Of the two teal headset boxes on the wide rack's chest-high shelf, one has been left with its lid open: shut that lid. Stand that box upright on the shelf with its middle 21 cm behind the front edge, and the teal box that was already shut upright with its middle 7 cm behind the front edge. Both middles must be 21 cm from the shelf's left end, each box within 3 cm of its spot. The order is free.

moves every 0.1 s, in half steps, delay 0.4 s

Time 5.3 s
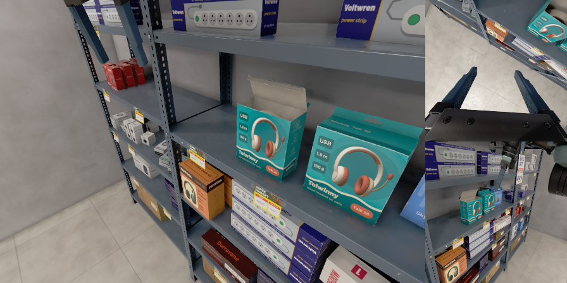C532 R462521358508596526593502463080e444482271

hold
R500504500
R500512500e500512500
R500524500e500524500
R500534500e500534500
R500542500e500540500
R500548500e501546498
R500542500e500540500
R500540500e500538500
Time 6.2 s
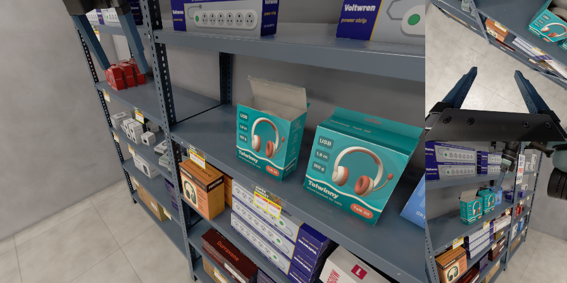C532 R462526358508596526593502463080e444487271

R500538500e500538500
R500538500e500538500
R500536500e500536500
R500534500e500534500
R500534500e500534500
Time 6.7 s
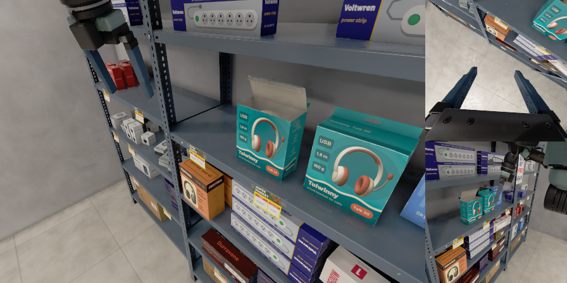C532 R461539358508596526593502463080e444499270

R500534500e500536500
R500536500e500538500
R500538500e500538500
R500538500e500536500
R500536500e500534500
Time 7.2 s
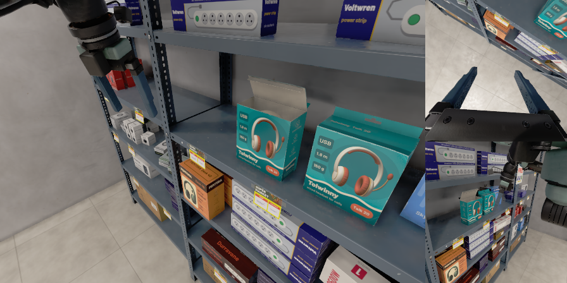C532 R461549358508596526593502463080e444509270

R500532500e500534500
R500534500e500536500
R500534500e500536500
R500530500e499534502
R500520500e499526502
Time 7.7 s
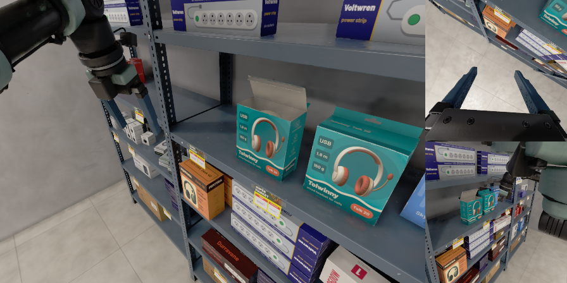C532 R461558358508596526593502463080e444519270

R500510500
R500502500
hold
hold
hold
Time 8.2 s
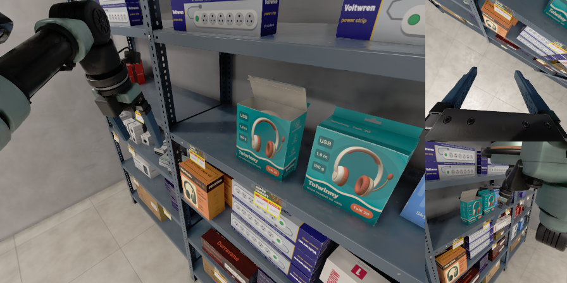C532 R461565358508596526593502463080e444526271

R514500508505502496500
R532498517513506492500
R548496526519508487500
R561494531524510483500
R566490532527512480500
R564486530527512480500
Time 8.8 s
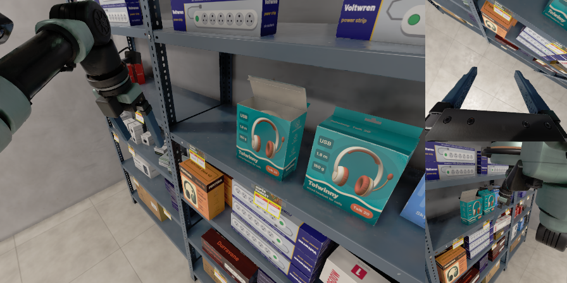C532 R465564360512595530592501461080e444528270

R565482529528512481500
R566478524528512481500
R565474519525512481500
R563472518525512481500
R560468515527512480500
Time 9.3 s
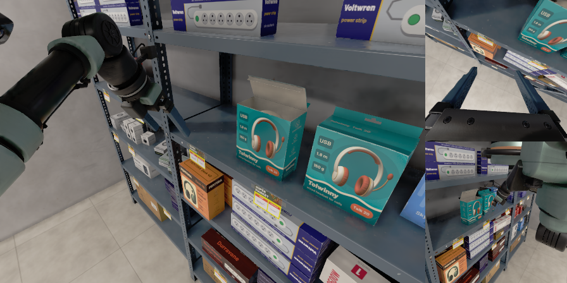C532 R480562368529583548588496453080e444536269

R559464510527512480500
R560462505528512481500
R558462501528512481500
R556460498525512481500
R552456495525512481500
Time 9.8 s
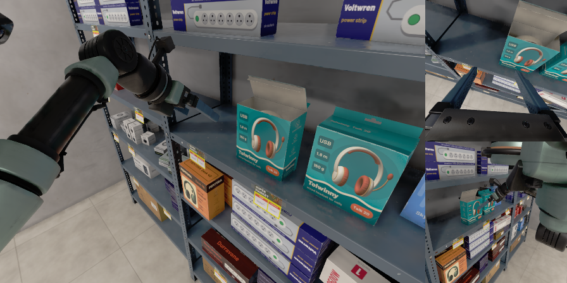C532 R498554373549562562581494442080e444545268

R550454491527512480500
R548454487525512481500
R538462488522508483500
R526474491515506489500
R513486495509504494500
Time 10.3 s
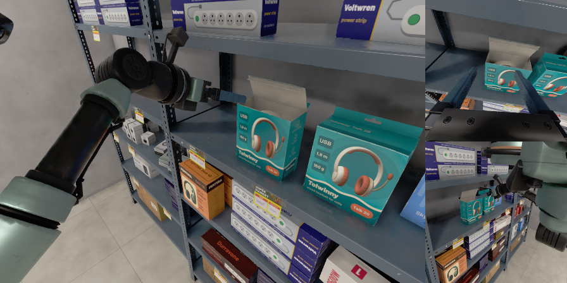C532 R514542372565535568573497432080e443556269

hold
hold
hold
R515502513e511492508
R534504529e527490524
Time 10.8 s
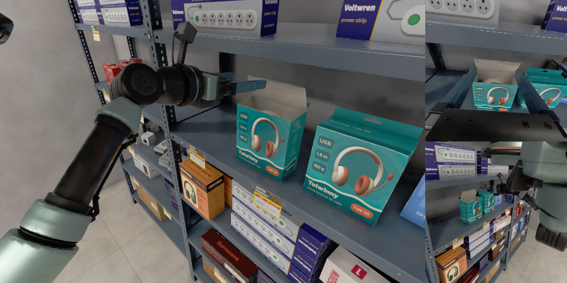C532 R521535370572517568569500427080e443562271

R553506547501500498500e540494540
R565506558502500497500e549494556
R569506561502502497500e548494561
R566508559
R544518538500500500500
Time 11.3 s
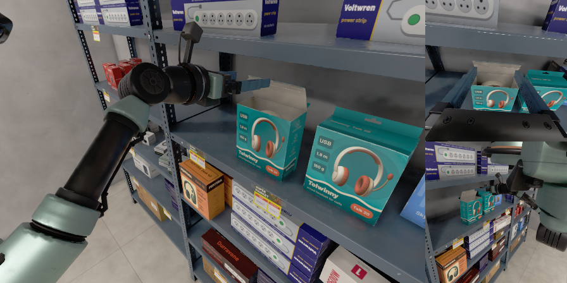C532 R526535374572517568569500427080e448561276

R518532515497500505500
R491542491490500510500
R474550474487500515500
R472554473487500515500
R479554481487500515500
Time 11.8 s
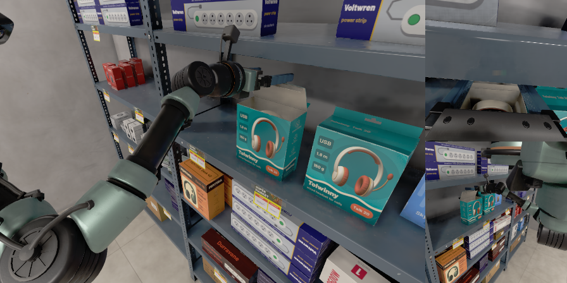C532 R542539388572516567568500427080e457560288

R488546489488500514500e497486490
R493534495488500511500
R497524498491500509500
R498516496494500505500
R490510486493498503500
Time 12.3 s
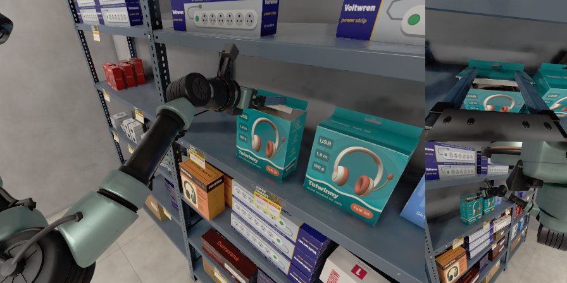C532 R536554383569534564568500427080e454559283

R481508472492496501500
R471504458490496500500
R466502447487494498500
R474508450483490496500
R487522456479486495500
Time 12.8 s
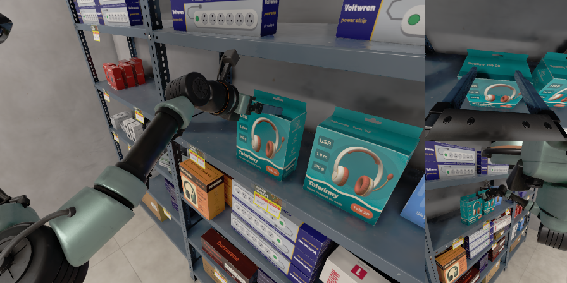C532 R534556380567540563569499428080e453557280

R504540463476484493500
R516552470473484493500
R517554475475484494500
R515552479475484494500
R514552480473484493500
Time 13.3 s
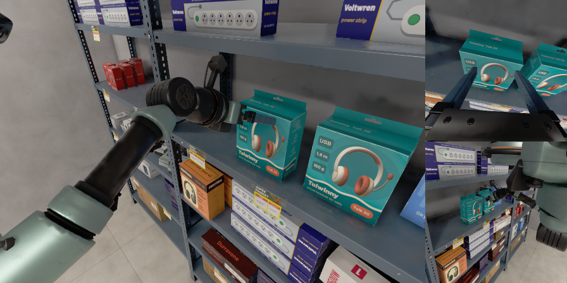C532 R528562367562549562576483437080e445555271

R512554484473484493500
R509552487473484493500
R508550489473482493500
R507550490473484493500
R507548493475484494500
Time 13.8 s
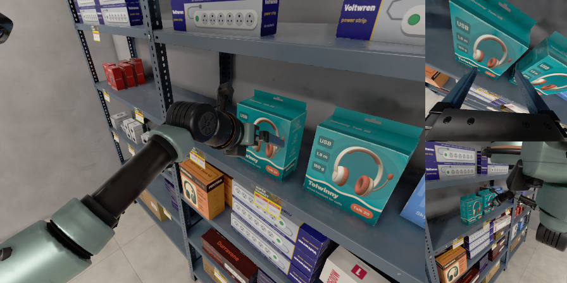C532 R532577361556560557583465456080e446554271

R506538495479488495500
R503528495486492495500
R501514498492496497500
hold
hold
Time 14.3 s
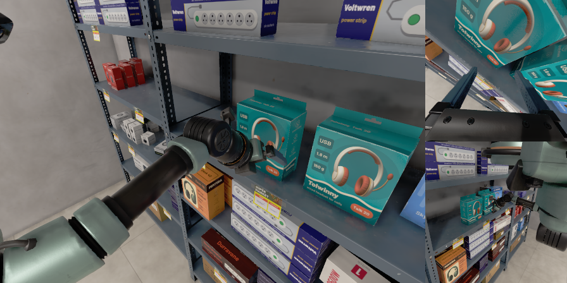C532 R535590358552570549585452479080e448553274

R509502509500502500500
R519506518500504500500
R530510526500504500500
R539508535
R541506539500502500500
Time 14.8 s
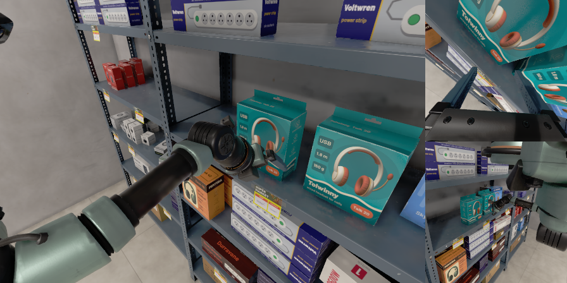C532 R535592358552571548585450482080e449553275

R535504537
R519502533
R500500534
R488500548
R482500568
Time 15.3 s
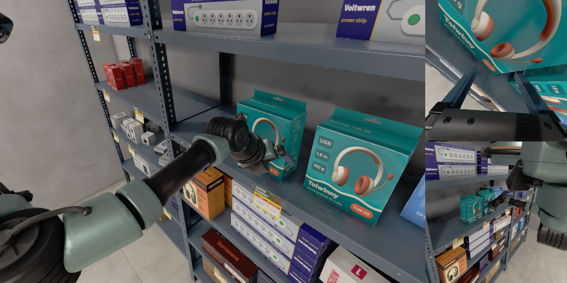C532 R544594367553571546584450480080e457553286

R480500577
R480500577
R480500577500502500500
R480500577
R480500577
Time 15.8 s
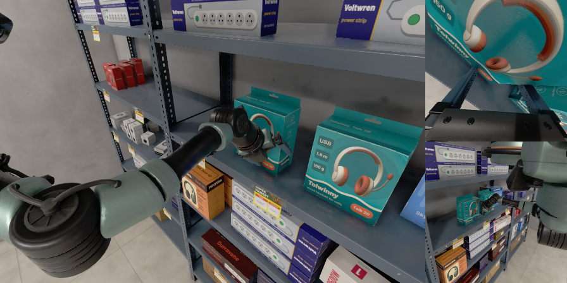C532 R543594381553571546584450480080e462552295

R481500575
R480500577
R480500577
R480500577
R481500575
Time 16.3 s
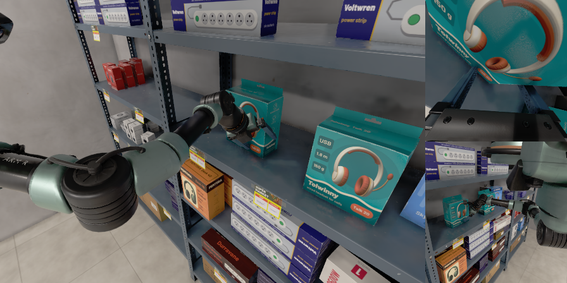C532 R537594402554571546584450479080e466551309

R482500571
R483500562
R489498544
R494498523
R499500509
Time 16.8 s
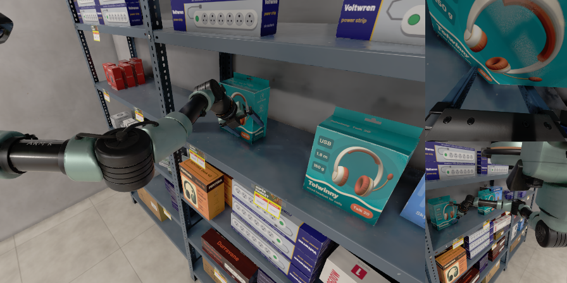C532 R531594425553571546584450479080e468550327

hold
hold
R492500487
R485498472
R482496460503504500500
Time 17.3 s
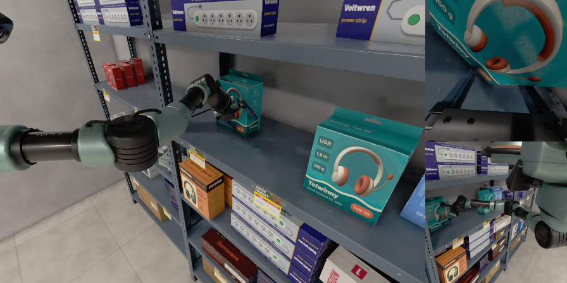C532 R530594432554571546584450479080e467549333

R482494456504506501500
R489492456507512500500
R497490456512520501500
R503488458514528500500
R509486460517532500500
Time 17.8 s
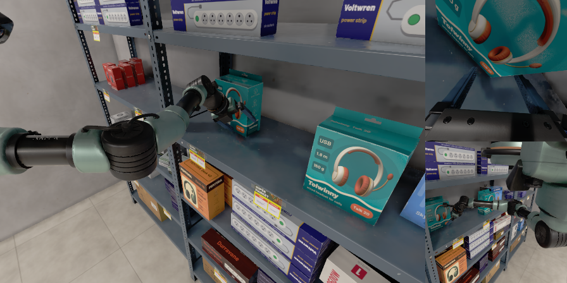C532 R526593425555570546584450477080e468550323

R509488463517530500500
R511490466517528500500
R515490469514528500500
R517490468514528500500
R519492469516528499500
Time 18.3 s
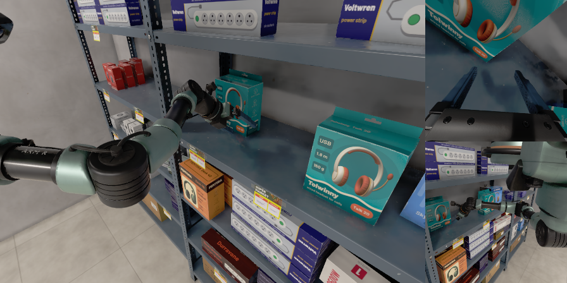C532 R527590413565564541575455452080e467554314

R524494470517530500500
R528494471517530500500
R532496471517530500500
R534498473517530500500
R537500472517530500500e502502514
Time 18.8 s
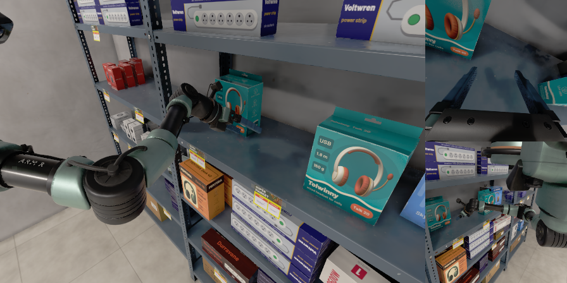C532 R531587405575559532559464427080e465559312

R541498473517532500500e506488516
R543498474516532499500e506482519
R543500477517530500500e506480519
R543500477517528500500e508474520
R542500476516528502500e507476525
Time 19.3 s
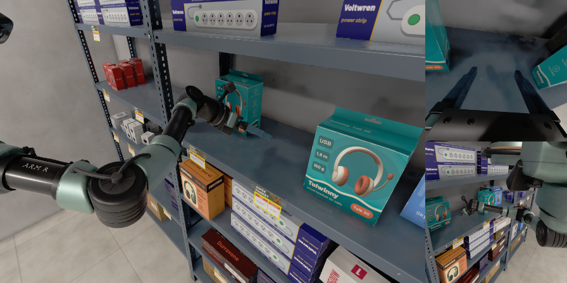C532 R541587397582555518534479409080e466560315

R539500476514528500500e504480525
R533500481513522499500e504484522
R524498487510516500500e503486517
R510500492
R502500497501502498500
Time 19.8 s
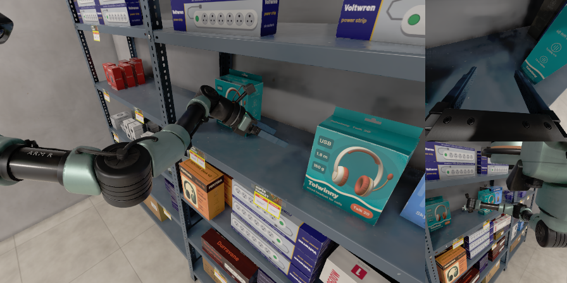C532 R553586390584553503507494400080e467554321

R500500500
hold
R502502501
R513504499500498500500e502488504
R527508497500494500500e501482498
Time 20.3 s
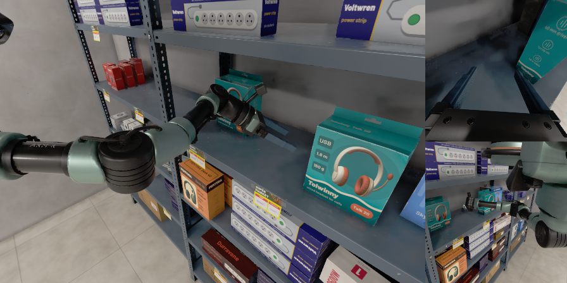C532 R557586387585553497497500400080e467552323

R542512493500488500500e503490500
R553516494500486500500
R557514496500490500500
R554508499500494500500
R546502498
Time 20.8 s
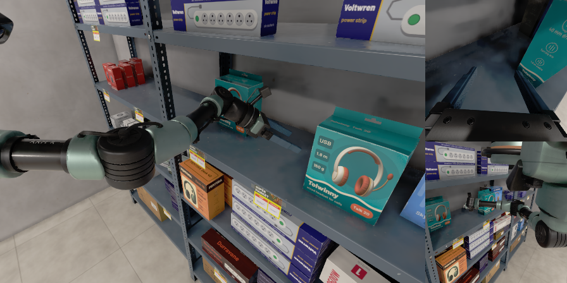C532 R563588387585553501501500400080e468550323

R533500491500500500500
R512500479500504500500
R495498469500508500500
R485498462500510500500
R484500460500512500500
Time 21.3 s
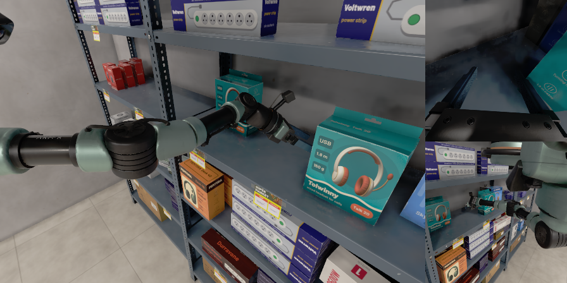C532 R576590385585553505506500400080e467551331

R486500468500512500500
R489500478500510500500
R485496494500512500500e500490503
R479492505500518500500e503478524
R468486514498526499500e500472542
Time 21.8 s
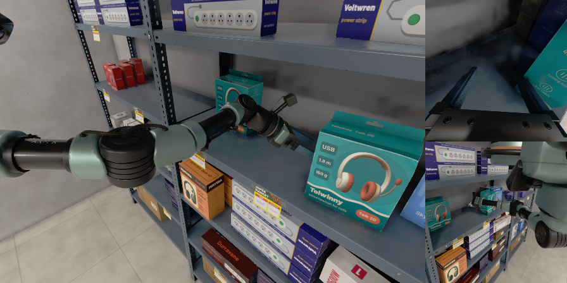C532 R573590376585553497497500400080e468551323

R459480510498532499500e500472549
R460472484500534497500e501472530
R466468451500536497500
R470464432498536499500
R470464428498534499500
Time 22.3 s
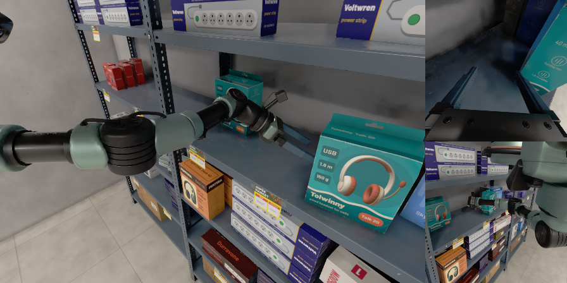C532 R566587377583552480477500403080e468545330

R477470439498528499500
R482480456500520500500
R491488479500510500500
R497496493500504500500
hold
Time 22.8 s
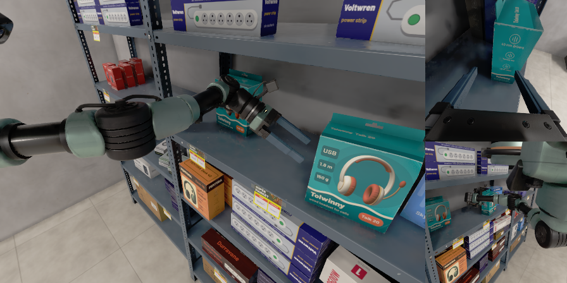C532 R558578361574550455448500415080e468540328

hold
hold
R510506497500502500500
R517510493500506500500
R516510494
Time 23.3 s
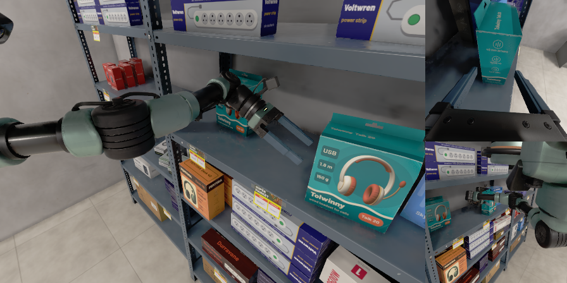C532 R556576358571550451444500417080e468539327

R512508494
R511508491
R514510488
R520516485
R527520482
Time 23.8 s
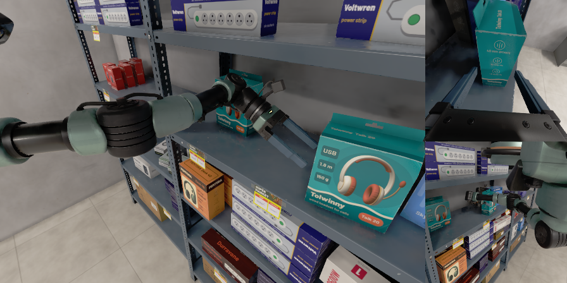C532 R560578357570550449441500419080e468541330

R531522480
R531520477
R524518480
R519514487
hold
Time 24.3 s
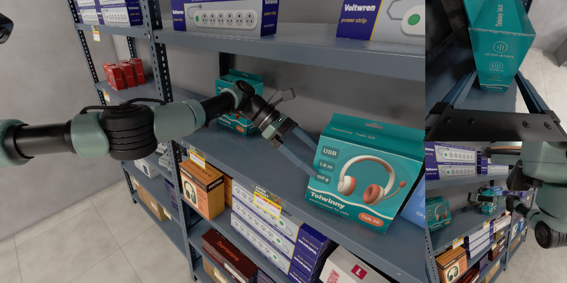C532 R566583352570550449441500419080e468544332

hold
hold
R500500497500500500496
hold
R500500500500500500496
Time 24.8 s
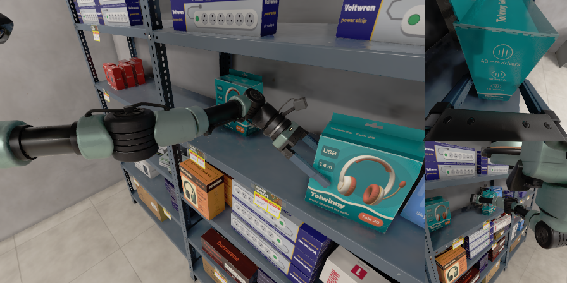C532 R570586349570550449442500419080e467546334

hold
R500498500500500500496
R502488501
R502478501500500500505
R500480500
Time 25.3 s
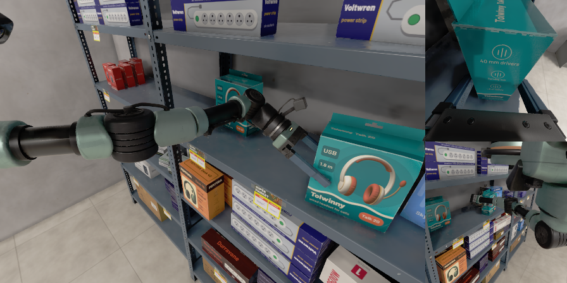C532 R570586349570550449441500419075e467546334

hold
hold
hold
R488498511
R471498524500502497500
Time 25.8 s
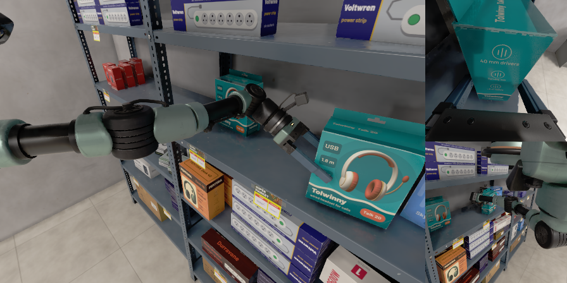C532 R570583349570551449441500419075e467544334

R456498535500506497500
R445498544498506499500
R438500549498506499500
R438500549500508500500
R439500548500508500500
R439498548500506500500
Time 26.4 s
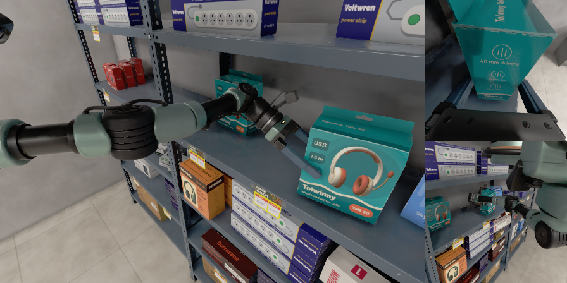C532 R561583356569550447439500421075e467543334

R439500548500506500500
R439500548498506499500
R442500545498506499500
R450502540500506500500
R465508529500504500500
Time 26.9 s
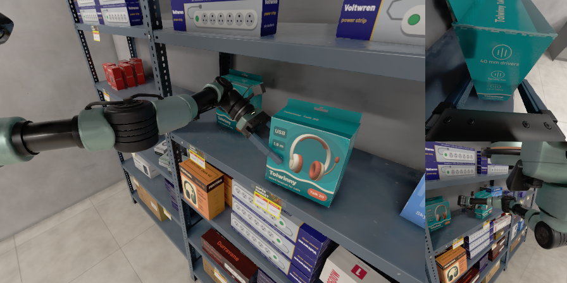C532 R544583370565550443434501425075e466543340

R480512515
R491510506
R498508503500500500510
Re493448517
R500502500e492446514
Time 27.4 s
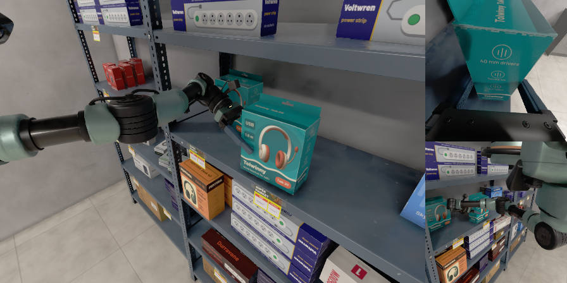C532 R532585379563550440431500428075e464545347

Re495442514
R501498496500502500500
hold
hold
R491498509
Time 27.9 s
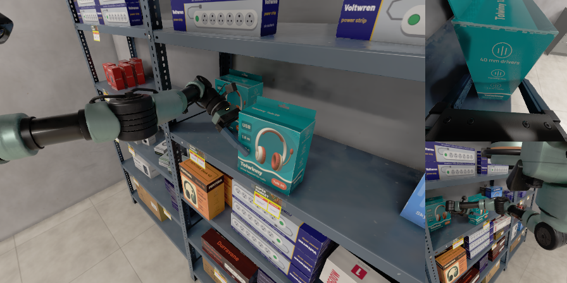C532 R532586379563549440431501428080e463538349

R481496521
R468494531
R460494536e487484525
R457494536500498503500e486472527
R460494528502494504500e492470511
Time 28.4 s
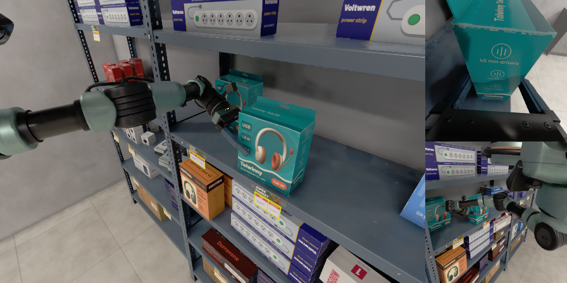C532 R531586380563550440431500428080e463538351

R466500503503486510500e506460475
R471506479504478515500e514448442
R471508468505474518500
R470508466503474520500
R472508470503476520500
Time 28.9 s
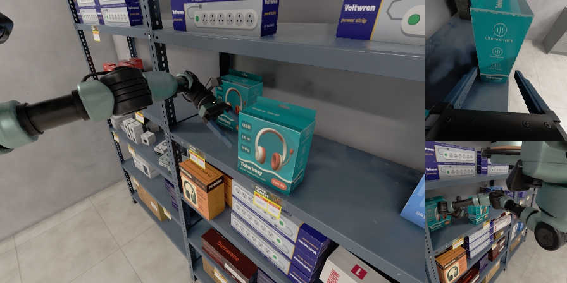C532 R520584389564552443434499425080e461531353

R474508474503476517500e508486430
R478506475502476514500e506494433
R486506475501476513500e501492440
R492504477499476512500e496486443
R493504478498476510500
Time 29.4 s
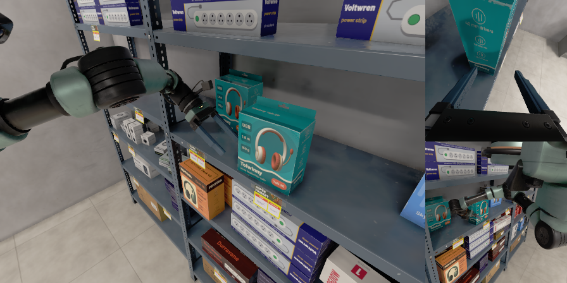C532 R512586381566564461454493411080e465521332

R498504479498474510500e495500441
R502504477495470511500e496514436
R506504477494470508500e492508438
R512504479493468507500
R517504480493466507500
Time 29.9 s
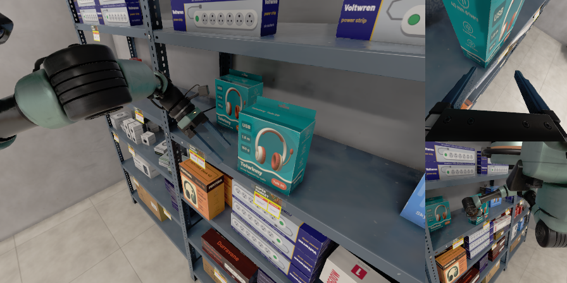C532 R509588374566572476478488403080e464519316

R519504479491466506500
R522502479490466503500
R524502480490466503500
R523504482490468503500e486512458
R522502483490470503500e488526455
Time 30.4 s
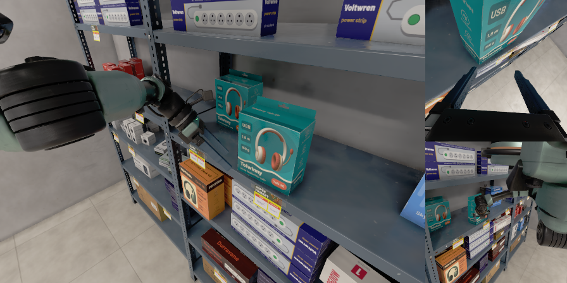C532 R512589368565576492510481402080e460519300

R522502483493468503500
R522502483493468503500
R522502483490470503500
R522502483490470503500
R522504483492468501500
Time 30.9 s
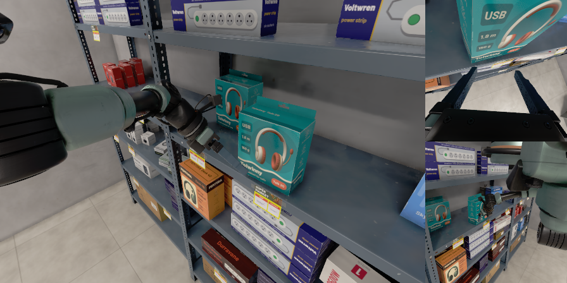C532 R518589363563577505540474412080e456522288

R520504482492468501500
R520502482491470499500
R520502482492470497500
R518502481492470497500
R518502481493470495500
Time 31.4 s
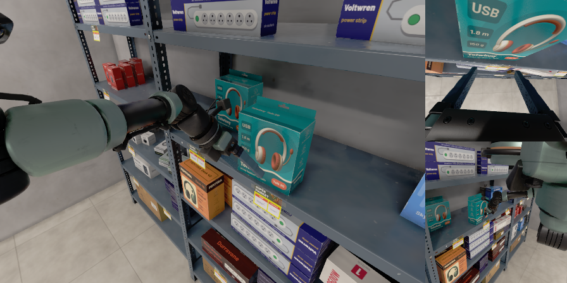C532 R524590358558580517564469430080e452522282

R518500481493468493500
R518500481493468493500
R518500481494468491500
R518500481495468489500
R517502480495470489500
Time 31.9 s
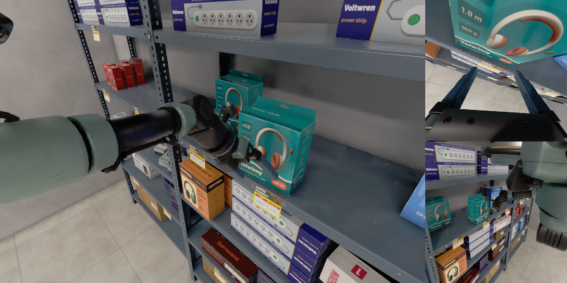C532 R529591353554580528580462454080e449524277

R515502479495470489500
R517500480495468489500
R517500480495470489500
R512502484496476492500
R508502489497482493500
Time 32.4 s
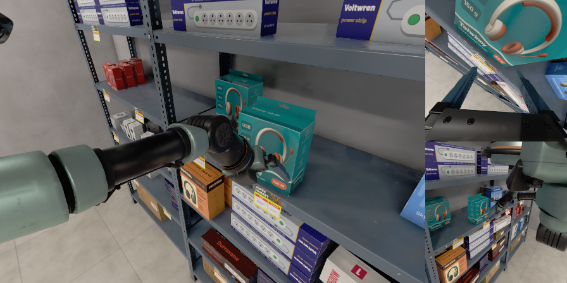C532 R534591348551577540586453481080e446531272

hold
R501500498
hold
hold
R509504509
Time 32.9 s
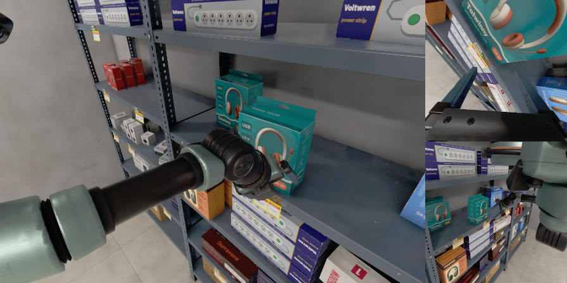C532 R538591343547574549584446502080e446538270

R519506521499504502500
R530510534
R538510539500504500500
R540508540
R536504540
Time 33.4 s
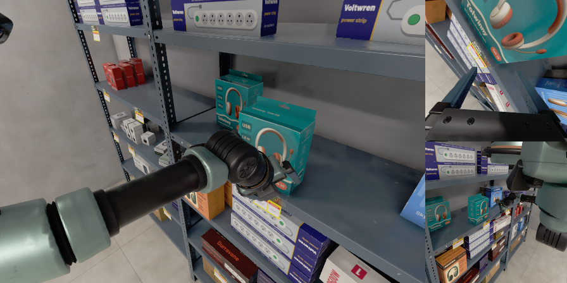C532 R540592345547574548584446501080e448538273

R516502536
R494500533
R472500544
R455500557
R449500562500502500500
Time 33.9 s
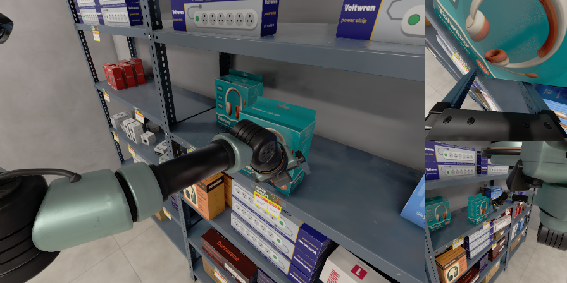C532 R548594357547575547584446500080e456539283

R447500565500502500500
R447500565
R448500564
R449500562500502500500
R448500564
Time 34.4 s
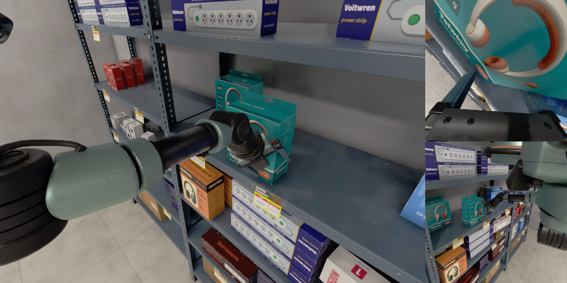C532 R535594373548574546584446499080e457533286

R448500564
R448500564
R447500565
R448500564
R452500561
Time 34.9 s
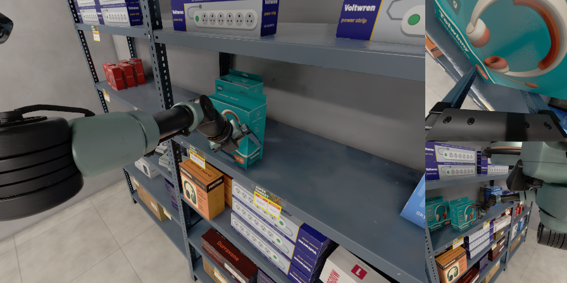C532 R523594388549574546584446498080e460528293

R458500553
R470500535
R483500520
hold
R499500502
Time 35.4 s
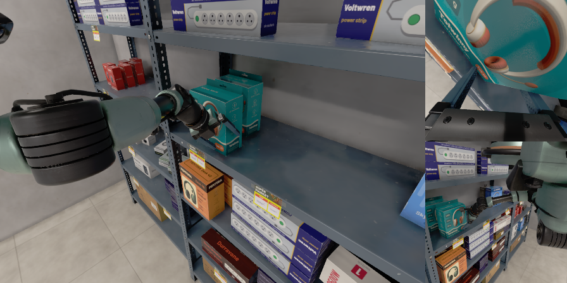C532 R509594405549574546584446498080e464529304

hold
hold
R496498488
R494494474
R497484459508500503500
R503474451517500504500
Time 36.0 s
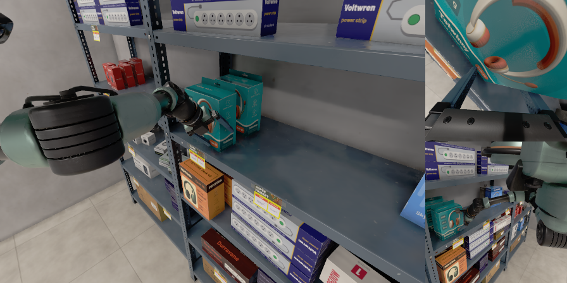C532 R507594408549574546584446498080e465529306

R510464448524500507500
R515456447530500509500e457500416
R518452449535500510500e453506421
R518450449535500510500
R520448448535500510500
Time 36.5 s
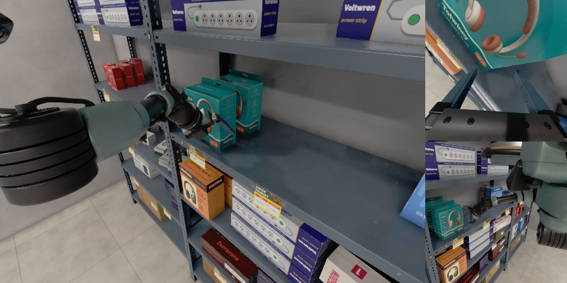C532 R507587395546569556586450490080e459529291

R521452449533500509500
R517460458527500507500
R512470469521500505500
R505486486
hold
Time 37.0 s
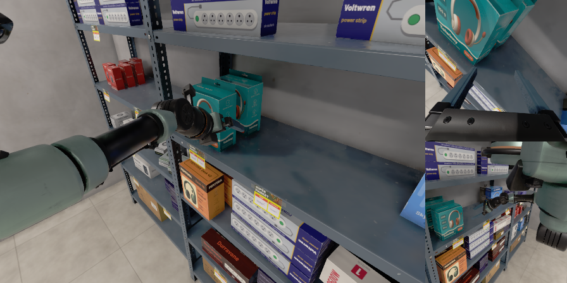C532 R512574382541553574590462477080e446533272

R500500500500500500500
R500500500
hold
hold
hold
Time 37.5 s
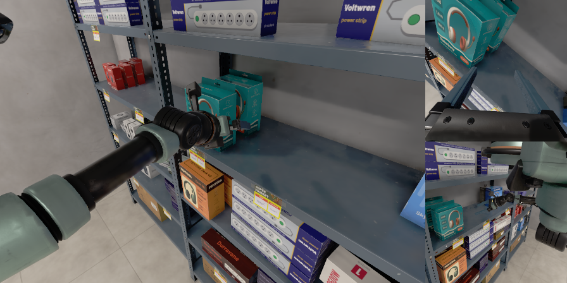C532 R514570378540547579591467474080e443540268

hold
hold
hold
hold
hold
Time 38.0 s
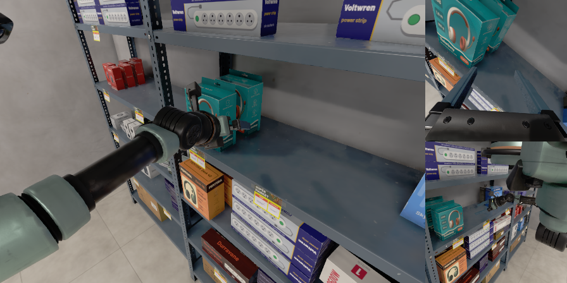C532 R514570378540547579591467474080e443540268

done
